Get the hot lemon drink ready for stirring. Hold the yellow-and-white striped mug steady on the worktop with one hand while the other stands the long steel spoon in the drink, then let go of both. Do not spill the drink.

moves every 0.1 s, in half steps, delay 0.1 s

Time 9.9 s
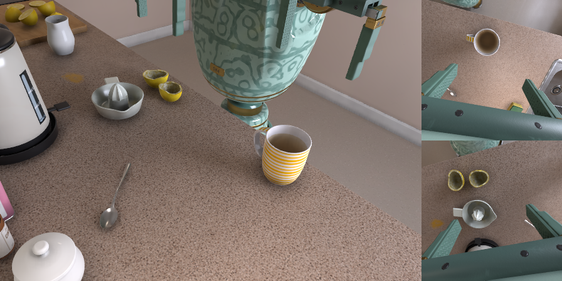C539 R478568426500600501568500427110e438518486 L540555365500600501568500426110e601498403

hold
R500502497500504500500 L500502500501498501500
R500504494499508499500 L500506500504492501500
R498508487497516494500 L501514499509484502500e508522483
R493514481497524492496 L501522499512476505500e517544467
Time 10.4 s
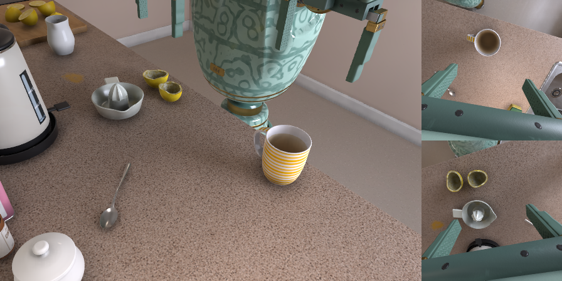C539 R478568425501600500565499424110e438519486 L540556365499600503571502429110e601498403

R492518474497530492500 L501526496516472506500e522560461
R493518472497532492487 L501528496517470508500e519566461
R493520472495534490500 L503530497517468508500e521568465
R493520472492534490492 L503528497517468508500e521566471
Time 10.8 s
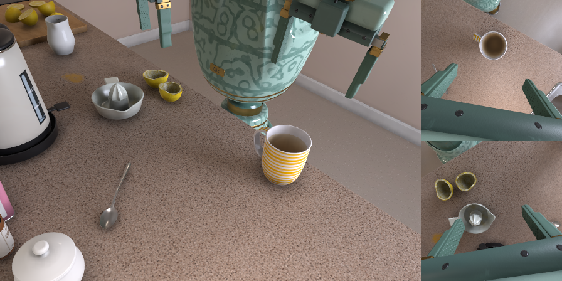C539 R476572419507600497546494411097e437524484 L540562364493599514584514447110e605509395

R493520472494534492500 L501528499517468508500e519564476
R493520472495534490491 L501528499519468509500e518558484
R493520469495534490500 L503528500519470509500e519552491
R491518471495534490492 L503526500519470509500e518544495
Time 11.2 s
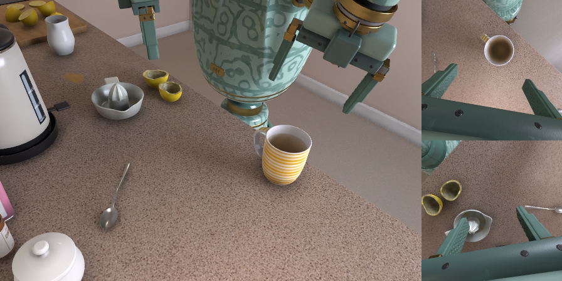C539 R475577412513599491521488403080e436530483 L541568363482595524592525471110e610523390

R493518472495534490500 L503526500519470509500e517544496
R493520472494536492491 L506524500519470509500e523558499
R494520473494532492500 L506522500517472508500e523570499
R495516476494528492500 L507520501516476506500e514556499
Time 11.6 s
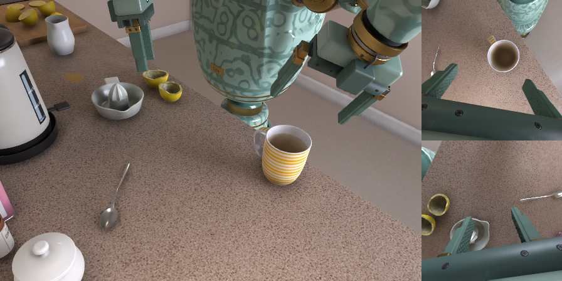C539 R473581406516597483494484401063e436536481 L541574363469590532594533496110e614534390

R495512479495524493492 L504518501514478505500e515524508
R492514479495526493500 L503518503515478508500
R493516475495532493492 L506520503516474509500e525476526
R494520473495534490500 L511524502519470509500e525500523
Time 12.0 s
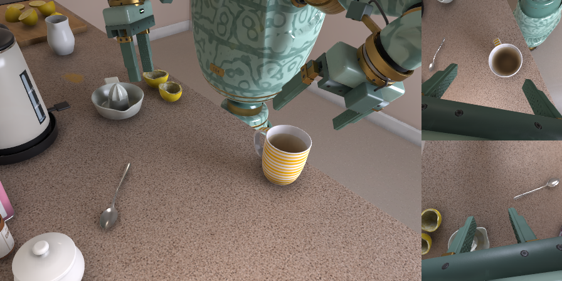C539 R472584401518596478477482404055e435541481 L541578363461585535592537513110e618540391

R494520471495534490500 L511524502522470509500e525528517
R493520472495534490492 L509524502522472509500e523536516
R493518472494534492500 L507524504520472510500e525534520
R493522472494536492497 L510526507522470509500e525536523
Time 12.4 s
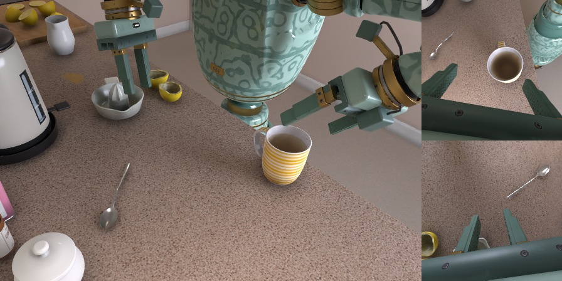C539 R471589394518594470449482416039e436546479 L543583364446575537582539541110e623543396

R491520471495536490500 L510524507522472509500e525534526
R491520471495536490500 L509524505522472509500e524536524
R491518471492536490500 L509522505522472509500e524536527
R494520473492536490500 L512522508523472510500e523534529
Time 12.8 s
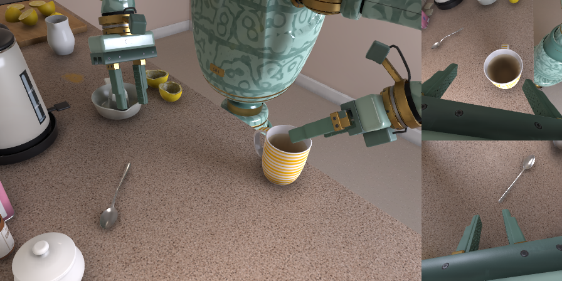C539 R469594388515591462427484433036e438551478 L545588365433565535568536564110e628551401

R492522474494536492500 L512522508523474510500e520536532
R491520471494536492500 L510520507522474509500
R493520472495534490500 L513522506522474509500
R492518474495536490500 L516520509522474509500
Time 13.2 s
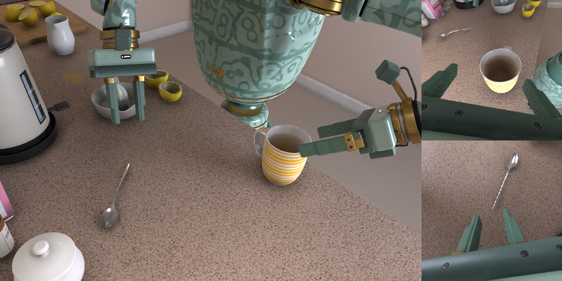C539 R467598381510589455411488456036e440556476 L547593366422555531552528581110e633558408

R494518473494536492500 L516520509523474507500
R494520473494536492500 L516518509523474507500
R492522474494536492500 L516518509525474509500
R492520474494534492500 L516518509523476507500
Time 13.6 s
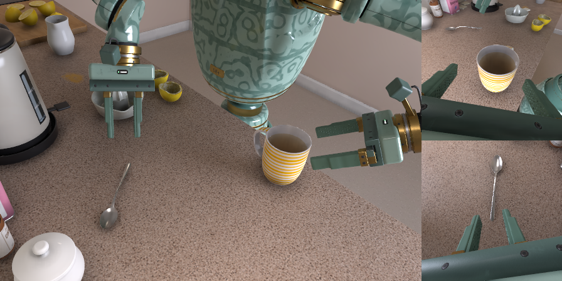C539 R466603375503587450402493482036e445560473 L551597368414545523533515593110e637564416

R495518476494532492500 L516518509522478506500
R495514482495528493500 L515516508519480506500
R496510486497520494500 L510510507513486504500
R498506493497512497500 L506506505509492502500
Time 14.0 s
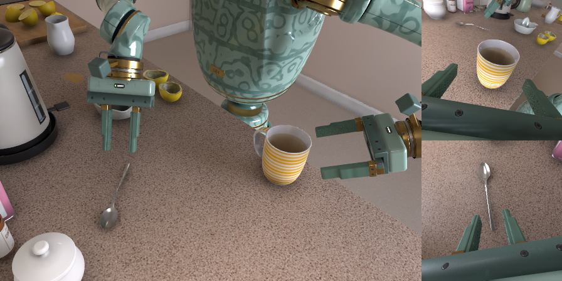C539 R464606371497585448400499502036e450562471 L554601369409538515518503598110e639569424

hold
hold
R500500500
hold
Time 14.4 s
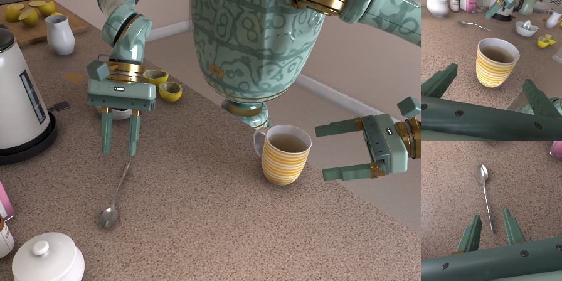C539 R464607370496585447400500508036e451563470 L554602370408537514514500599110e639570426

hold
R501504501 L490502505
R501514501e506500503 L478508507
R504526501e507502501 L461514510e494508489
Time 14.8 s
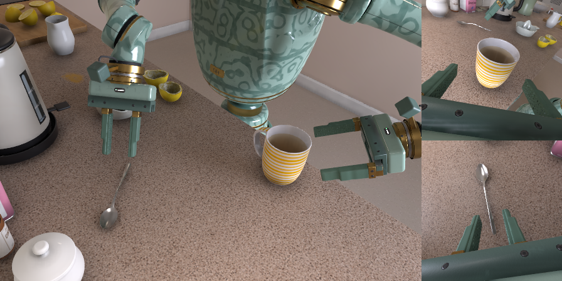C539 R464608370496585447400500508036e451563470 L554602370408537514514500599110e639570426

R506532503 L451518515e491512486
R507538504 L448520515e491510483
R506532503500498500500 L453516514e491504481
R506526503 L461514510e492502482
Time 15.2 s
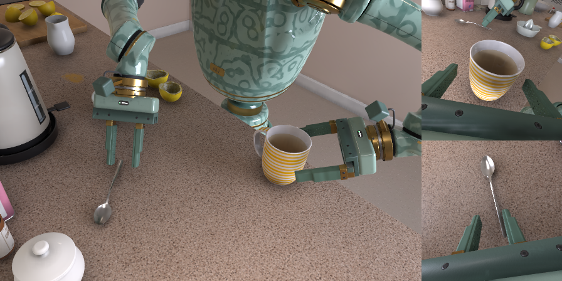C539 R465616370496585447400500508036e453565470 L543606373408537514515500599110e638571422

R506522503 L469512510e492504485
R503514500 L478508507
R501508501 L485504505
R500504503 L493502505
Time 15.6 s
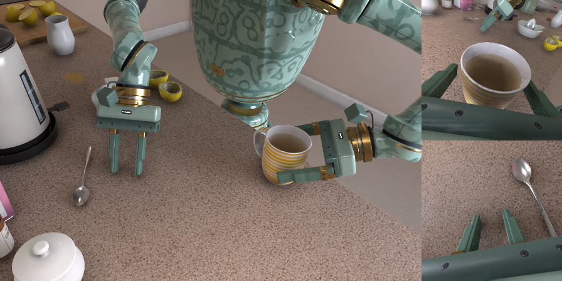C539 R466620370496585447400500507036e453568471 L536609375408537514515500599110e636572419

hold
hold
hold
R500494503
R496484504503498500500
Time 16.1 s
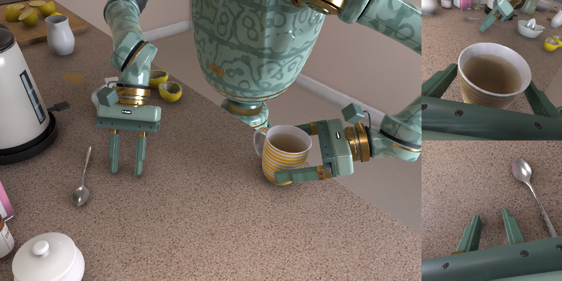C539 R466620370496584446400500507036e453569471 L536609375408537514514500599110e636572419

R484472512506494500500
R467468521510490501500
R447474535516486501500
R434484543520482499500
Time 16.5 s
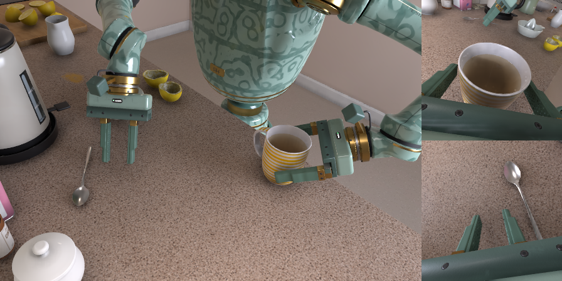C539 R461614374499587451400499502036e450565472 L536609375408537514514500599110e636572419

R431496543520480499500
R438508539518482500500
R457522526513488501500
R478532512507494501500
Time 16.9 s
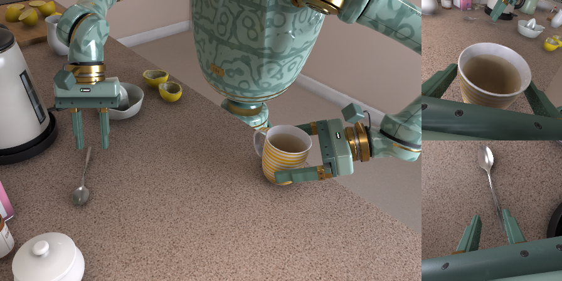C539 R447615382504593463401500488036e444561474 L536609375408537513514500599110e636572419

R493530505
R499520501
R499510501
R500502500
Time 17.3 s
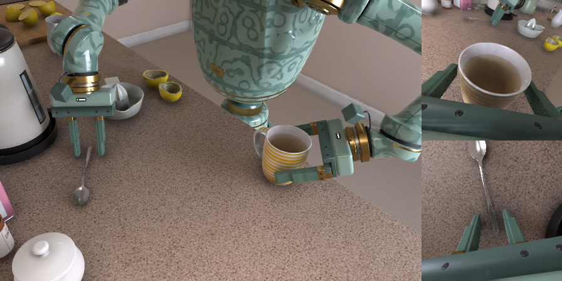C539 R446620383505594465401500487036e445563474 L536609375408537514514500599110e636572419

hold
hold
R500500500500500500464 L500498500500500500494
hold
hold
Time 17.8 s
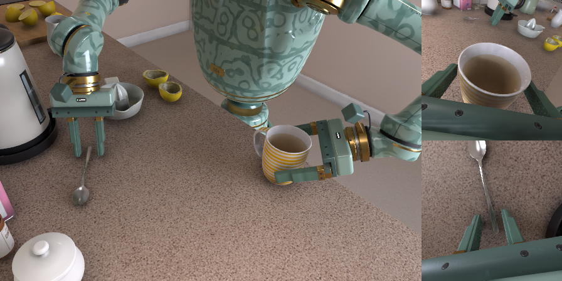C539 R446620383505594465401500486018e445564474 L536609375408537513514500599104e636572419

hold
L500500500500500500484
hold
hold
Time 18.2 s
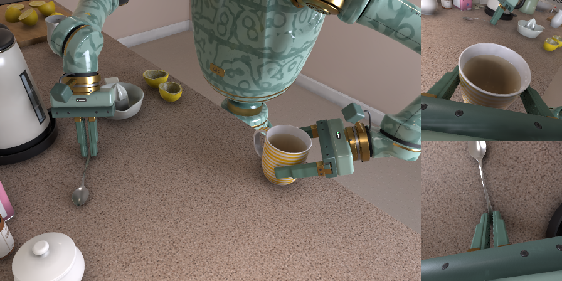C539 R446620382505594465401500487007e445563474 L536609375408537514514500599088e636572419

hold
L500500500500500500482
hold
L500500503
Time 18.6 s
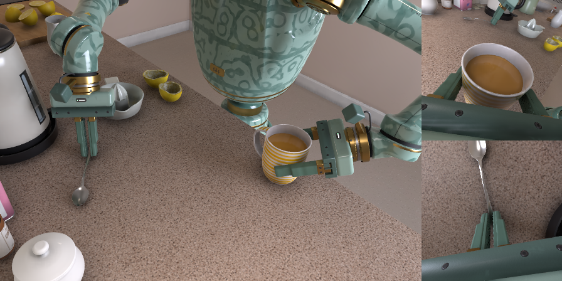C539 R446620382505594465401500487007e445563474 L536609375408537514514500599080e636572418

hold
R499496501
R500486503
R503470506501500499500
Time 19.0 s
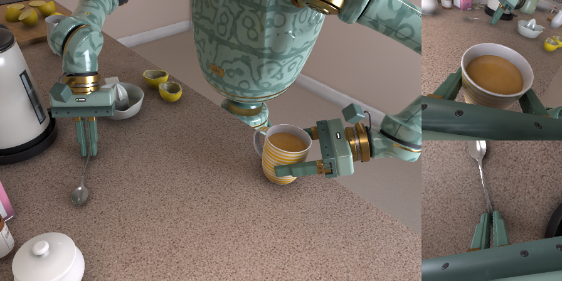C539 R445620383505594465401500487007e445563474 L536609375408537514514499599080e636572418

R509456511503502494500
R521448516505508488500
R534446520509514481500
R544448520511518475500
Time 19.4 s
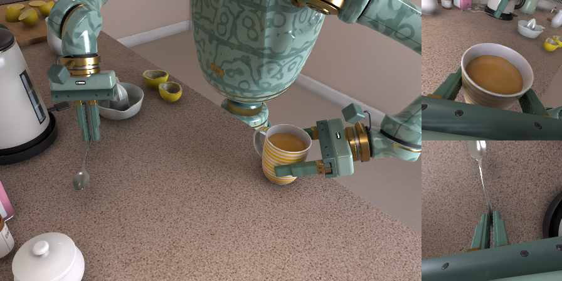C539 R449610385509594468401506491007e442559475 L536609375408537514514500599080e636572419

R549452520511520473500
R553454521513520471500
R555454520514520470500
R557456517514520470500
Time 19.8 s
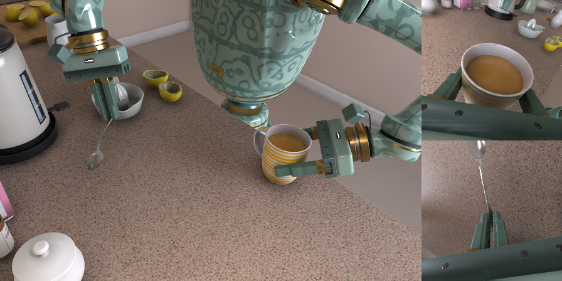C539 R459600390524594474404526507007e440555476 L536609375408537514514500599080e636572419

R559458515513518471500
R557458514511518470500
R557460514514520470500
R559462513514520470500
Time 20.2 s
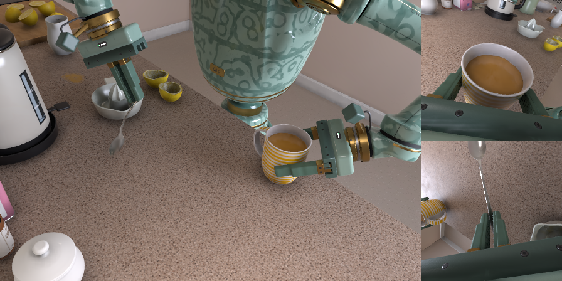C539 R470592392538590479412543521007e441553476 L536609375408537514514500599080e636572419

R563462511513518471500
R563464508514518470500
R564464507514518470500e512522495
R564466507514518470500
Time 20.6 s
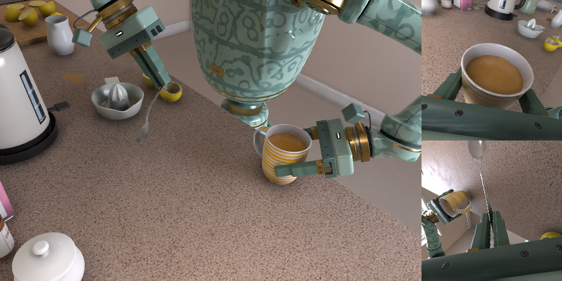C539 R485583395556581482430558541007e442555475 L536609375408537513514500599080e636572419

R565468505514520470500
R565468502514520470500
R565468502513518471500
R567470501514518470500
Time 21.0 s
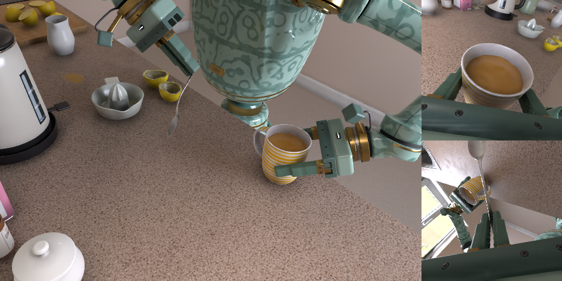C539 R498576396570569481451566557007e444560474 L536609375408537514514500599080e636572418

R568472499516518471500
R569474498516518471500
R569474498514518470500
R569474495514518470500
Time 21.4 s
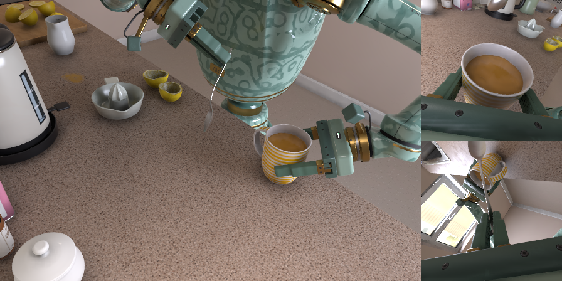C539 R513570396581555478474566570007e449567472 L536609375408537514514500599080e636572418

R569476495516518471500
R570478494516518471500e525524496
R570480491516520471500e518516498
R569480492516518471500e517512496
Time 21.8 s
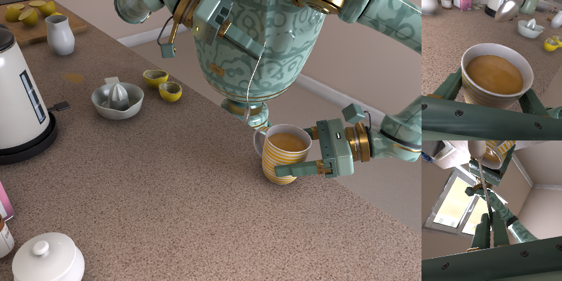C539 R528565394588540472498560580007e456574471 L536609375408537514514500599080e636572418

R566482492516518474500e517510496
R555486493512514478500e514506496
R539490495509510484500e511504497
R522494496507506490500e507504498
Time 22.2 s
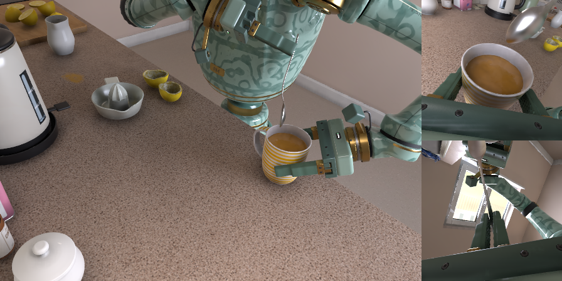C539 R541562393590527466517550585007e459575470 L536609375408537514514500599080e636572418

R508498500
hold
hold
hold
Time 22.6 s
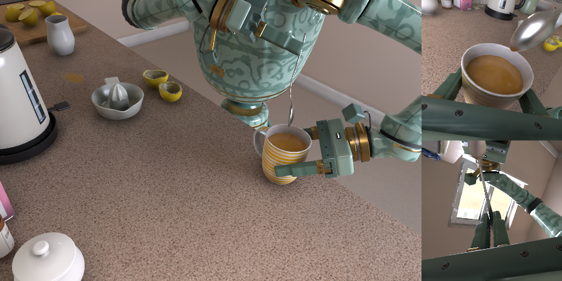C539 R543561392590525465520548585007e460576470 L536609375408537514514500599080e636572419

hold
hold
hold
hold
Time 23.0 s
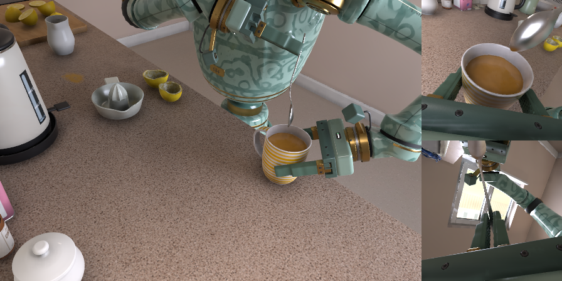C539 R543562392590525465520548586007e460576470 L536609375408537514514500599080e636572419

hold
hold
hold
hold
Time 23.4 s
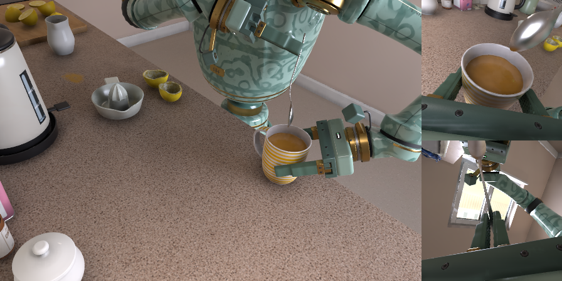C539 R543562392590525465520548585007e460576470 L536609375408537514514500599080e636572419

hold
hold
hold
hold
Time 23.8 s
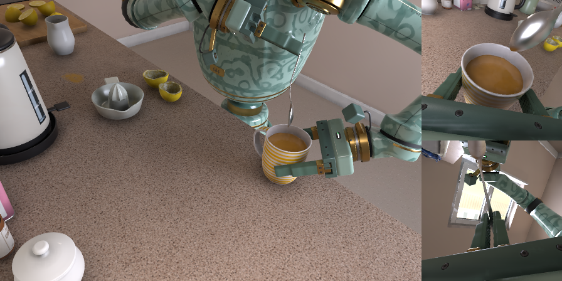C539 R543562392590525465520548585007e460576470 L536609375408537514514500599080e636572419

hold
hold
hold
hold
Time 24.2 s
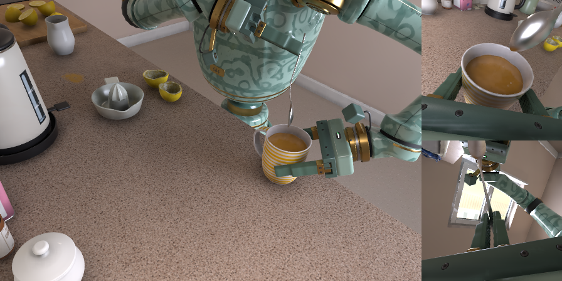C539 R543562392590525465520548585007e460576470 L536609375408537514514500599080e636572419

hold
hold
hold
hold
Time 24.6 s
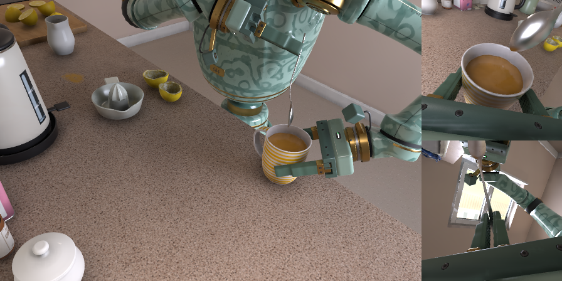C539 R543562392590525465520548585007e460576470 L536609375408537514514500599080e636572419

hold
hold
hold
hold
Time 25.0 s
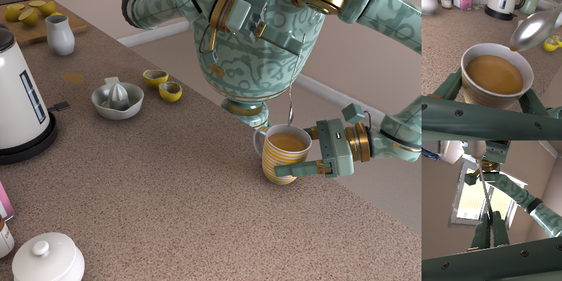C539 R543562392590525465520548585007e460576470 L536609375408537514514500599080e636572419

hold
hold
hold
hold
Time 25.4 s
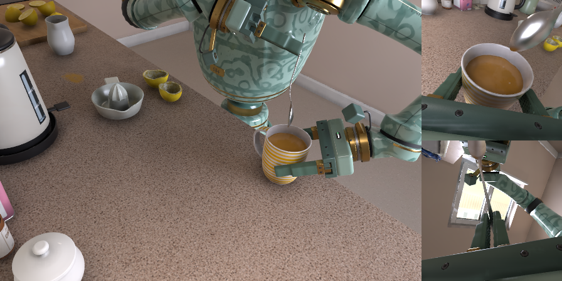C539 R543562392590525465520548585007e460576470 L536609375408537514514500599080e636572419

hold
hold
hold
hold
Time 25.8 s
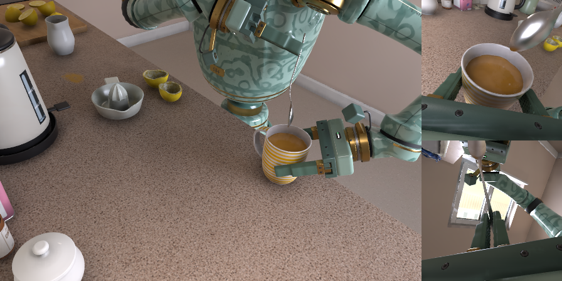C539 R543562392590525465520548585007e460576470 L536609375408537514514500599080e636572419

hold
hold
hold
hold
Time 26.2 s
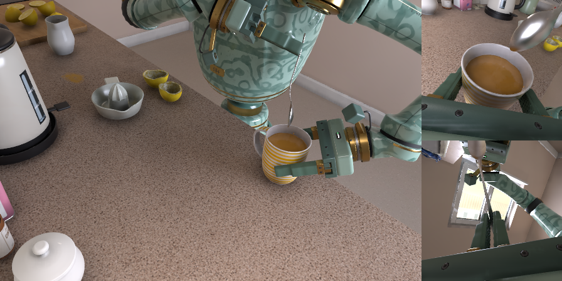C539 R543562392590525465520548585007e460576470 L536609375408537514514500599080e636572419

hold
hold
hold
hold
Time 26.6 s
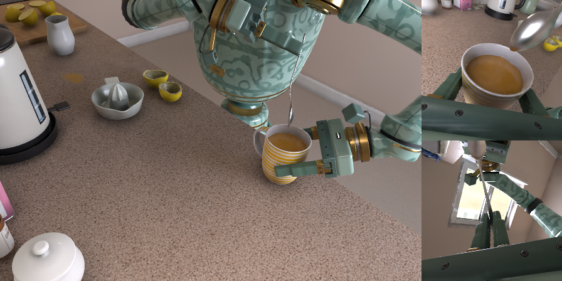C539 R543562392590525465520548585007e460576470 L536609375408537514514500599080e636572419

hold
hold
hold
hold
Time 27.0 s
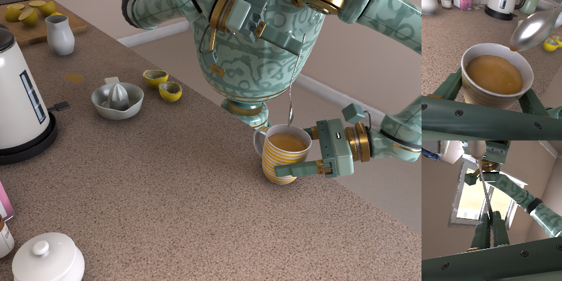C539 R543562392590525465520548585007e460576470 L536609375408537514514500599080e636572419

hold
hold
hold
hold
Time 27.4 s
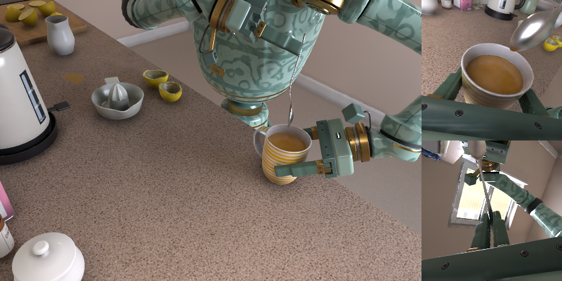C539 R543562392590525465520548585007e460576470 L536609375408537514514500599080e636572419

hold
hold
hold
hold
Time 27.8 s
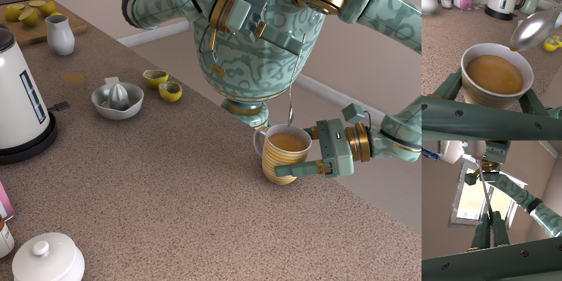C539 R543562392590525465520548585007e460576470 L536609375408537514514500599080e636572419

hold
R500506500
R500516497
R500526497
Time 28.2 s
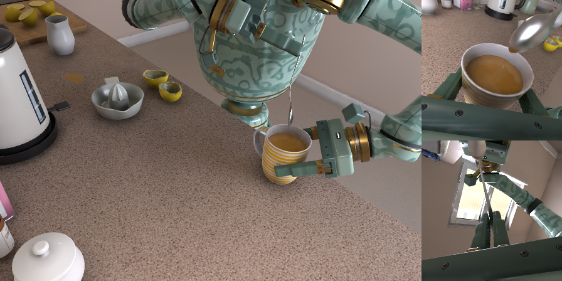C539 R543563392590525465520548586007e460576470 L536609375408537514514500599080e636572419

R501534496
R498540493
R500544492
R498544490
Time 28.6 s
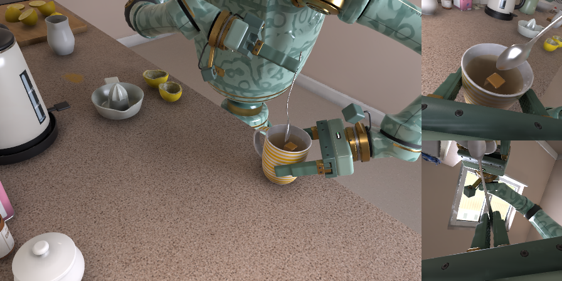C539 R543570391590525465520548585007e462580471 L536609375408537514514500599080e636572419

R498542490
R498540490
R500540492
R500536492
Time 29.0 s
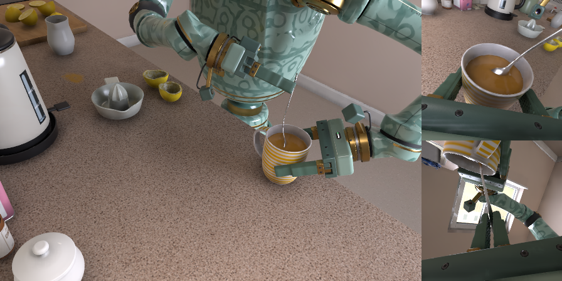C539 R542580388590525465520548585007e464583472 L536609375408537514514499599080e636572419

R500532492
R498530493
R498528496
R498520496
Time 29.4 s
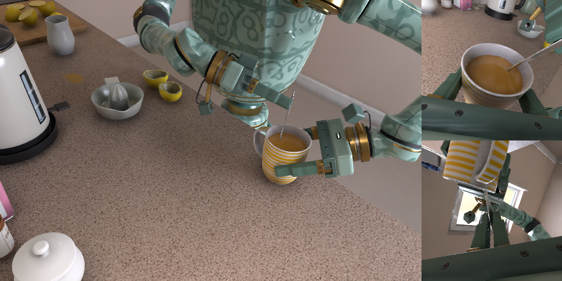C539 R542586386590525465520548585007e466585472 L536609375408537514514499599080e636572419

R498512496
hold
R500504500501502501500
hold
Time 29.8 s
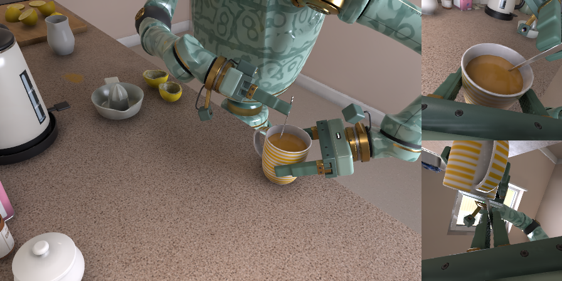C539 R542589386590524465520548585007e467586472 L536609375408537514514499599080e636572418

hold
hold
R499504499501500501535
hold
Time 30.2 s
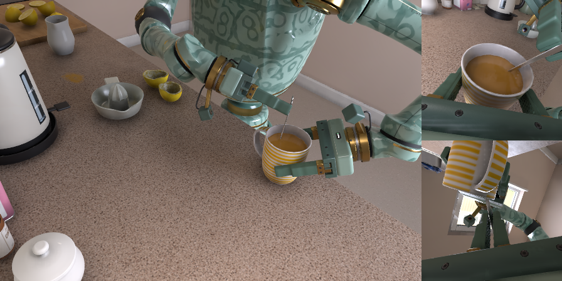C539 R542589386590524464521548585007e467587473 L536609375408537514514499599080e636572418

hold
hold
hold
hold
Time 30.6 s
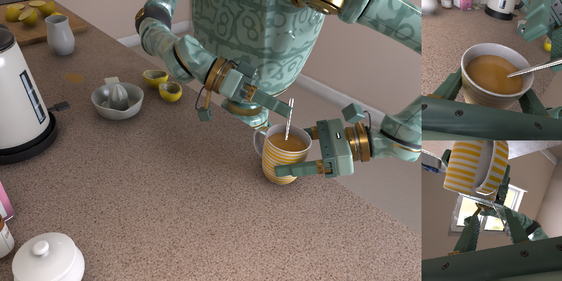C539 R542589386590525464520548585042e467586472 L536609375408537514514500599080e636572418

R497496503
R493494505
R485490508
R469484513
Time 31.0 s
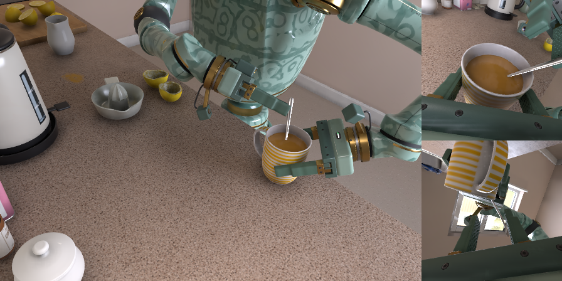C539 R541589386590525464520548585042e467586473 L536609375408537514514499599080e636572418

R457476518
R451470521
R453468522 L500500500499500499519
R457468521
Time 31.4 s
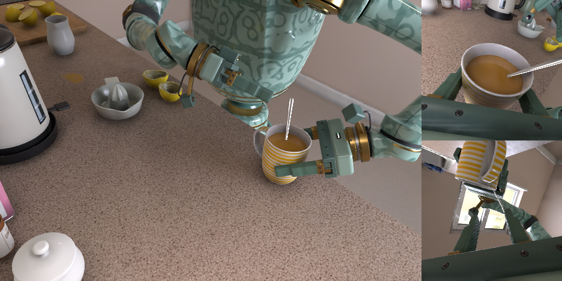C539 R532583390590525464520548585042e459586475 L536609375408537514514499599081e636572419

R464468516500500500503 L503498500500500500516
R469468513 L508494500
R475472510500500500528 L521488498
R481476509 L539478495
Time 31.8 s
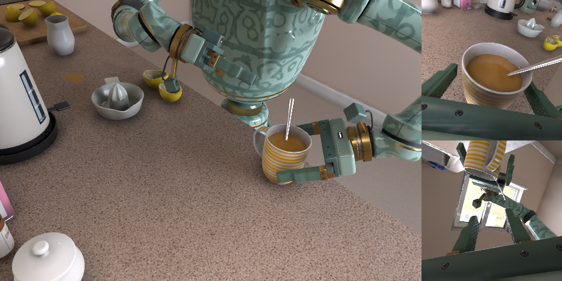C539 R524577393590526464521548585059e451584478 L537608375408537514515500599110e636572419

R486478506500498500532 L558468493
R490480505 L568462491499500501500e516494536
R492484506499500499507 L572460489e513496533
R492484506 L572460489e509506532
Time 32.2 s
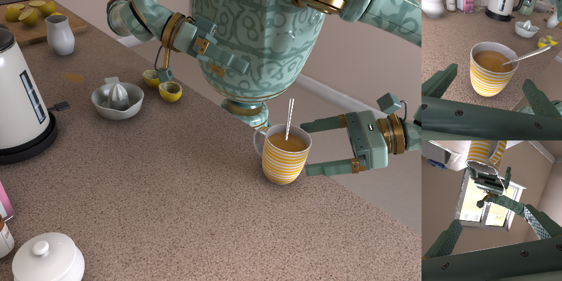C539 R521573394590526465520548585110e449582478 L550602373408537513514500599110e639570425

R493486505500500500500 L562464491e503522530
R494490503 L545476495e495532517
R497494500 L527486497e493530510
L511492499
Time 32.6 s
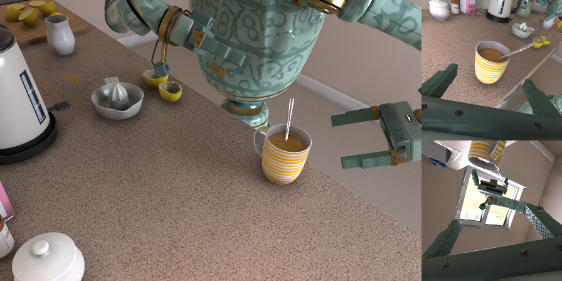C539 R520570395590525464520548585110e447581479 L561596371408537513514500599110e640573431

hold
hold
hold
hold
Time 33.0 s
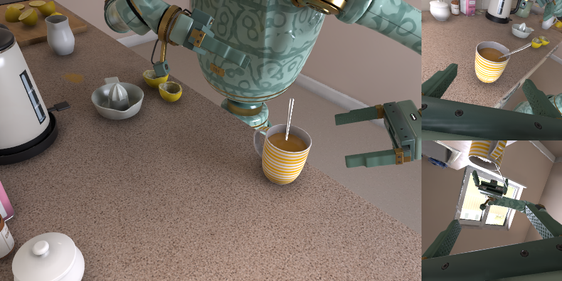C539 R520570394590525464520548585110e447580479 L562595371408537513514500599110e639575432

hold
hold
hold
hold
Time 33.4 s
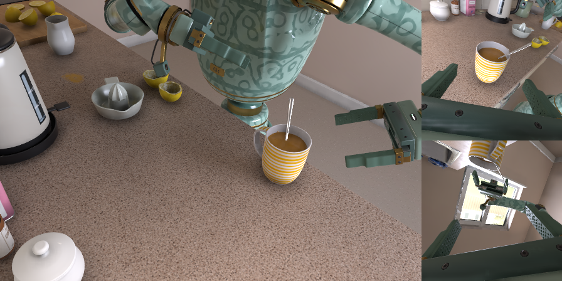C539 R520570394590525464520548585110e447580479 L562595371408537513514500599110e639575432

hold
R499498501
hold
hold
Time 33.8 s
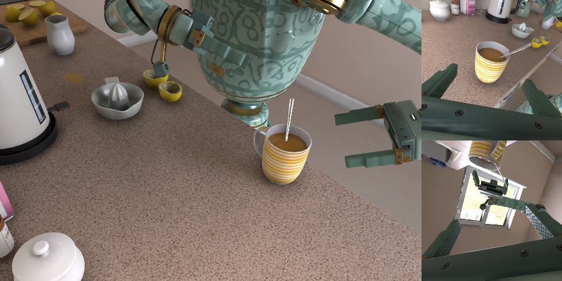C539 R520570394590525464520548585110e447580479 L562595371408537513514500599110e639575432

hold
hold
hold
hold
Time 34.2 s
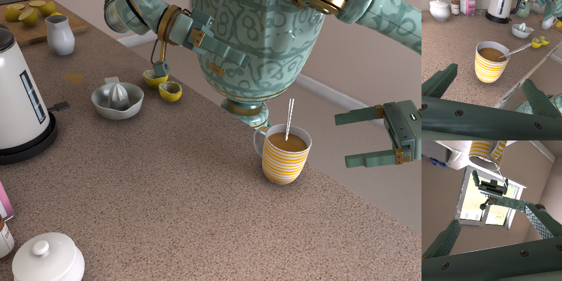C539 R520570394590525464520548585110e447580479 L562595371408537513514500599110e639575432

hold
hold
hold
hold
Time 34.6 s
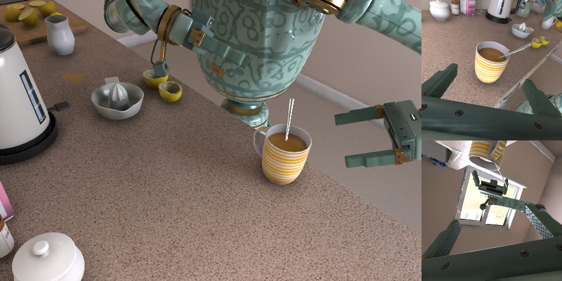C539 R520570394590525464520548585110e447580479 L562595371408537513514500599110e639575432

done
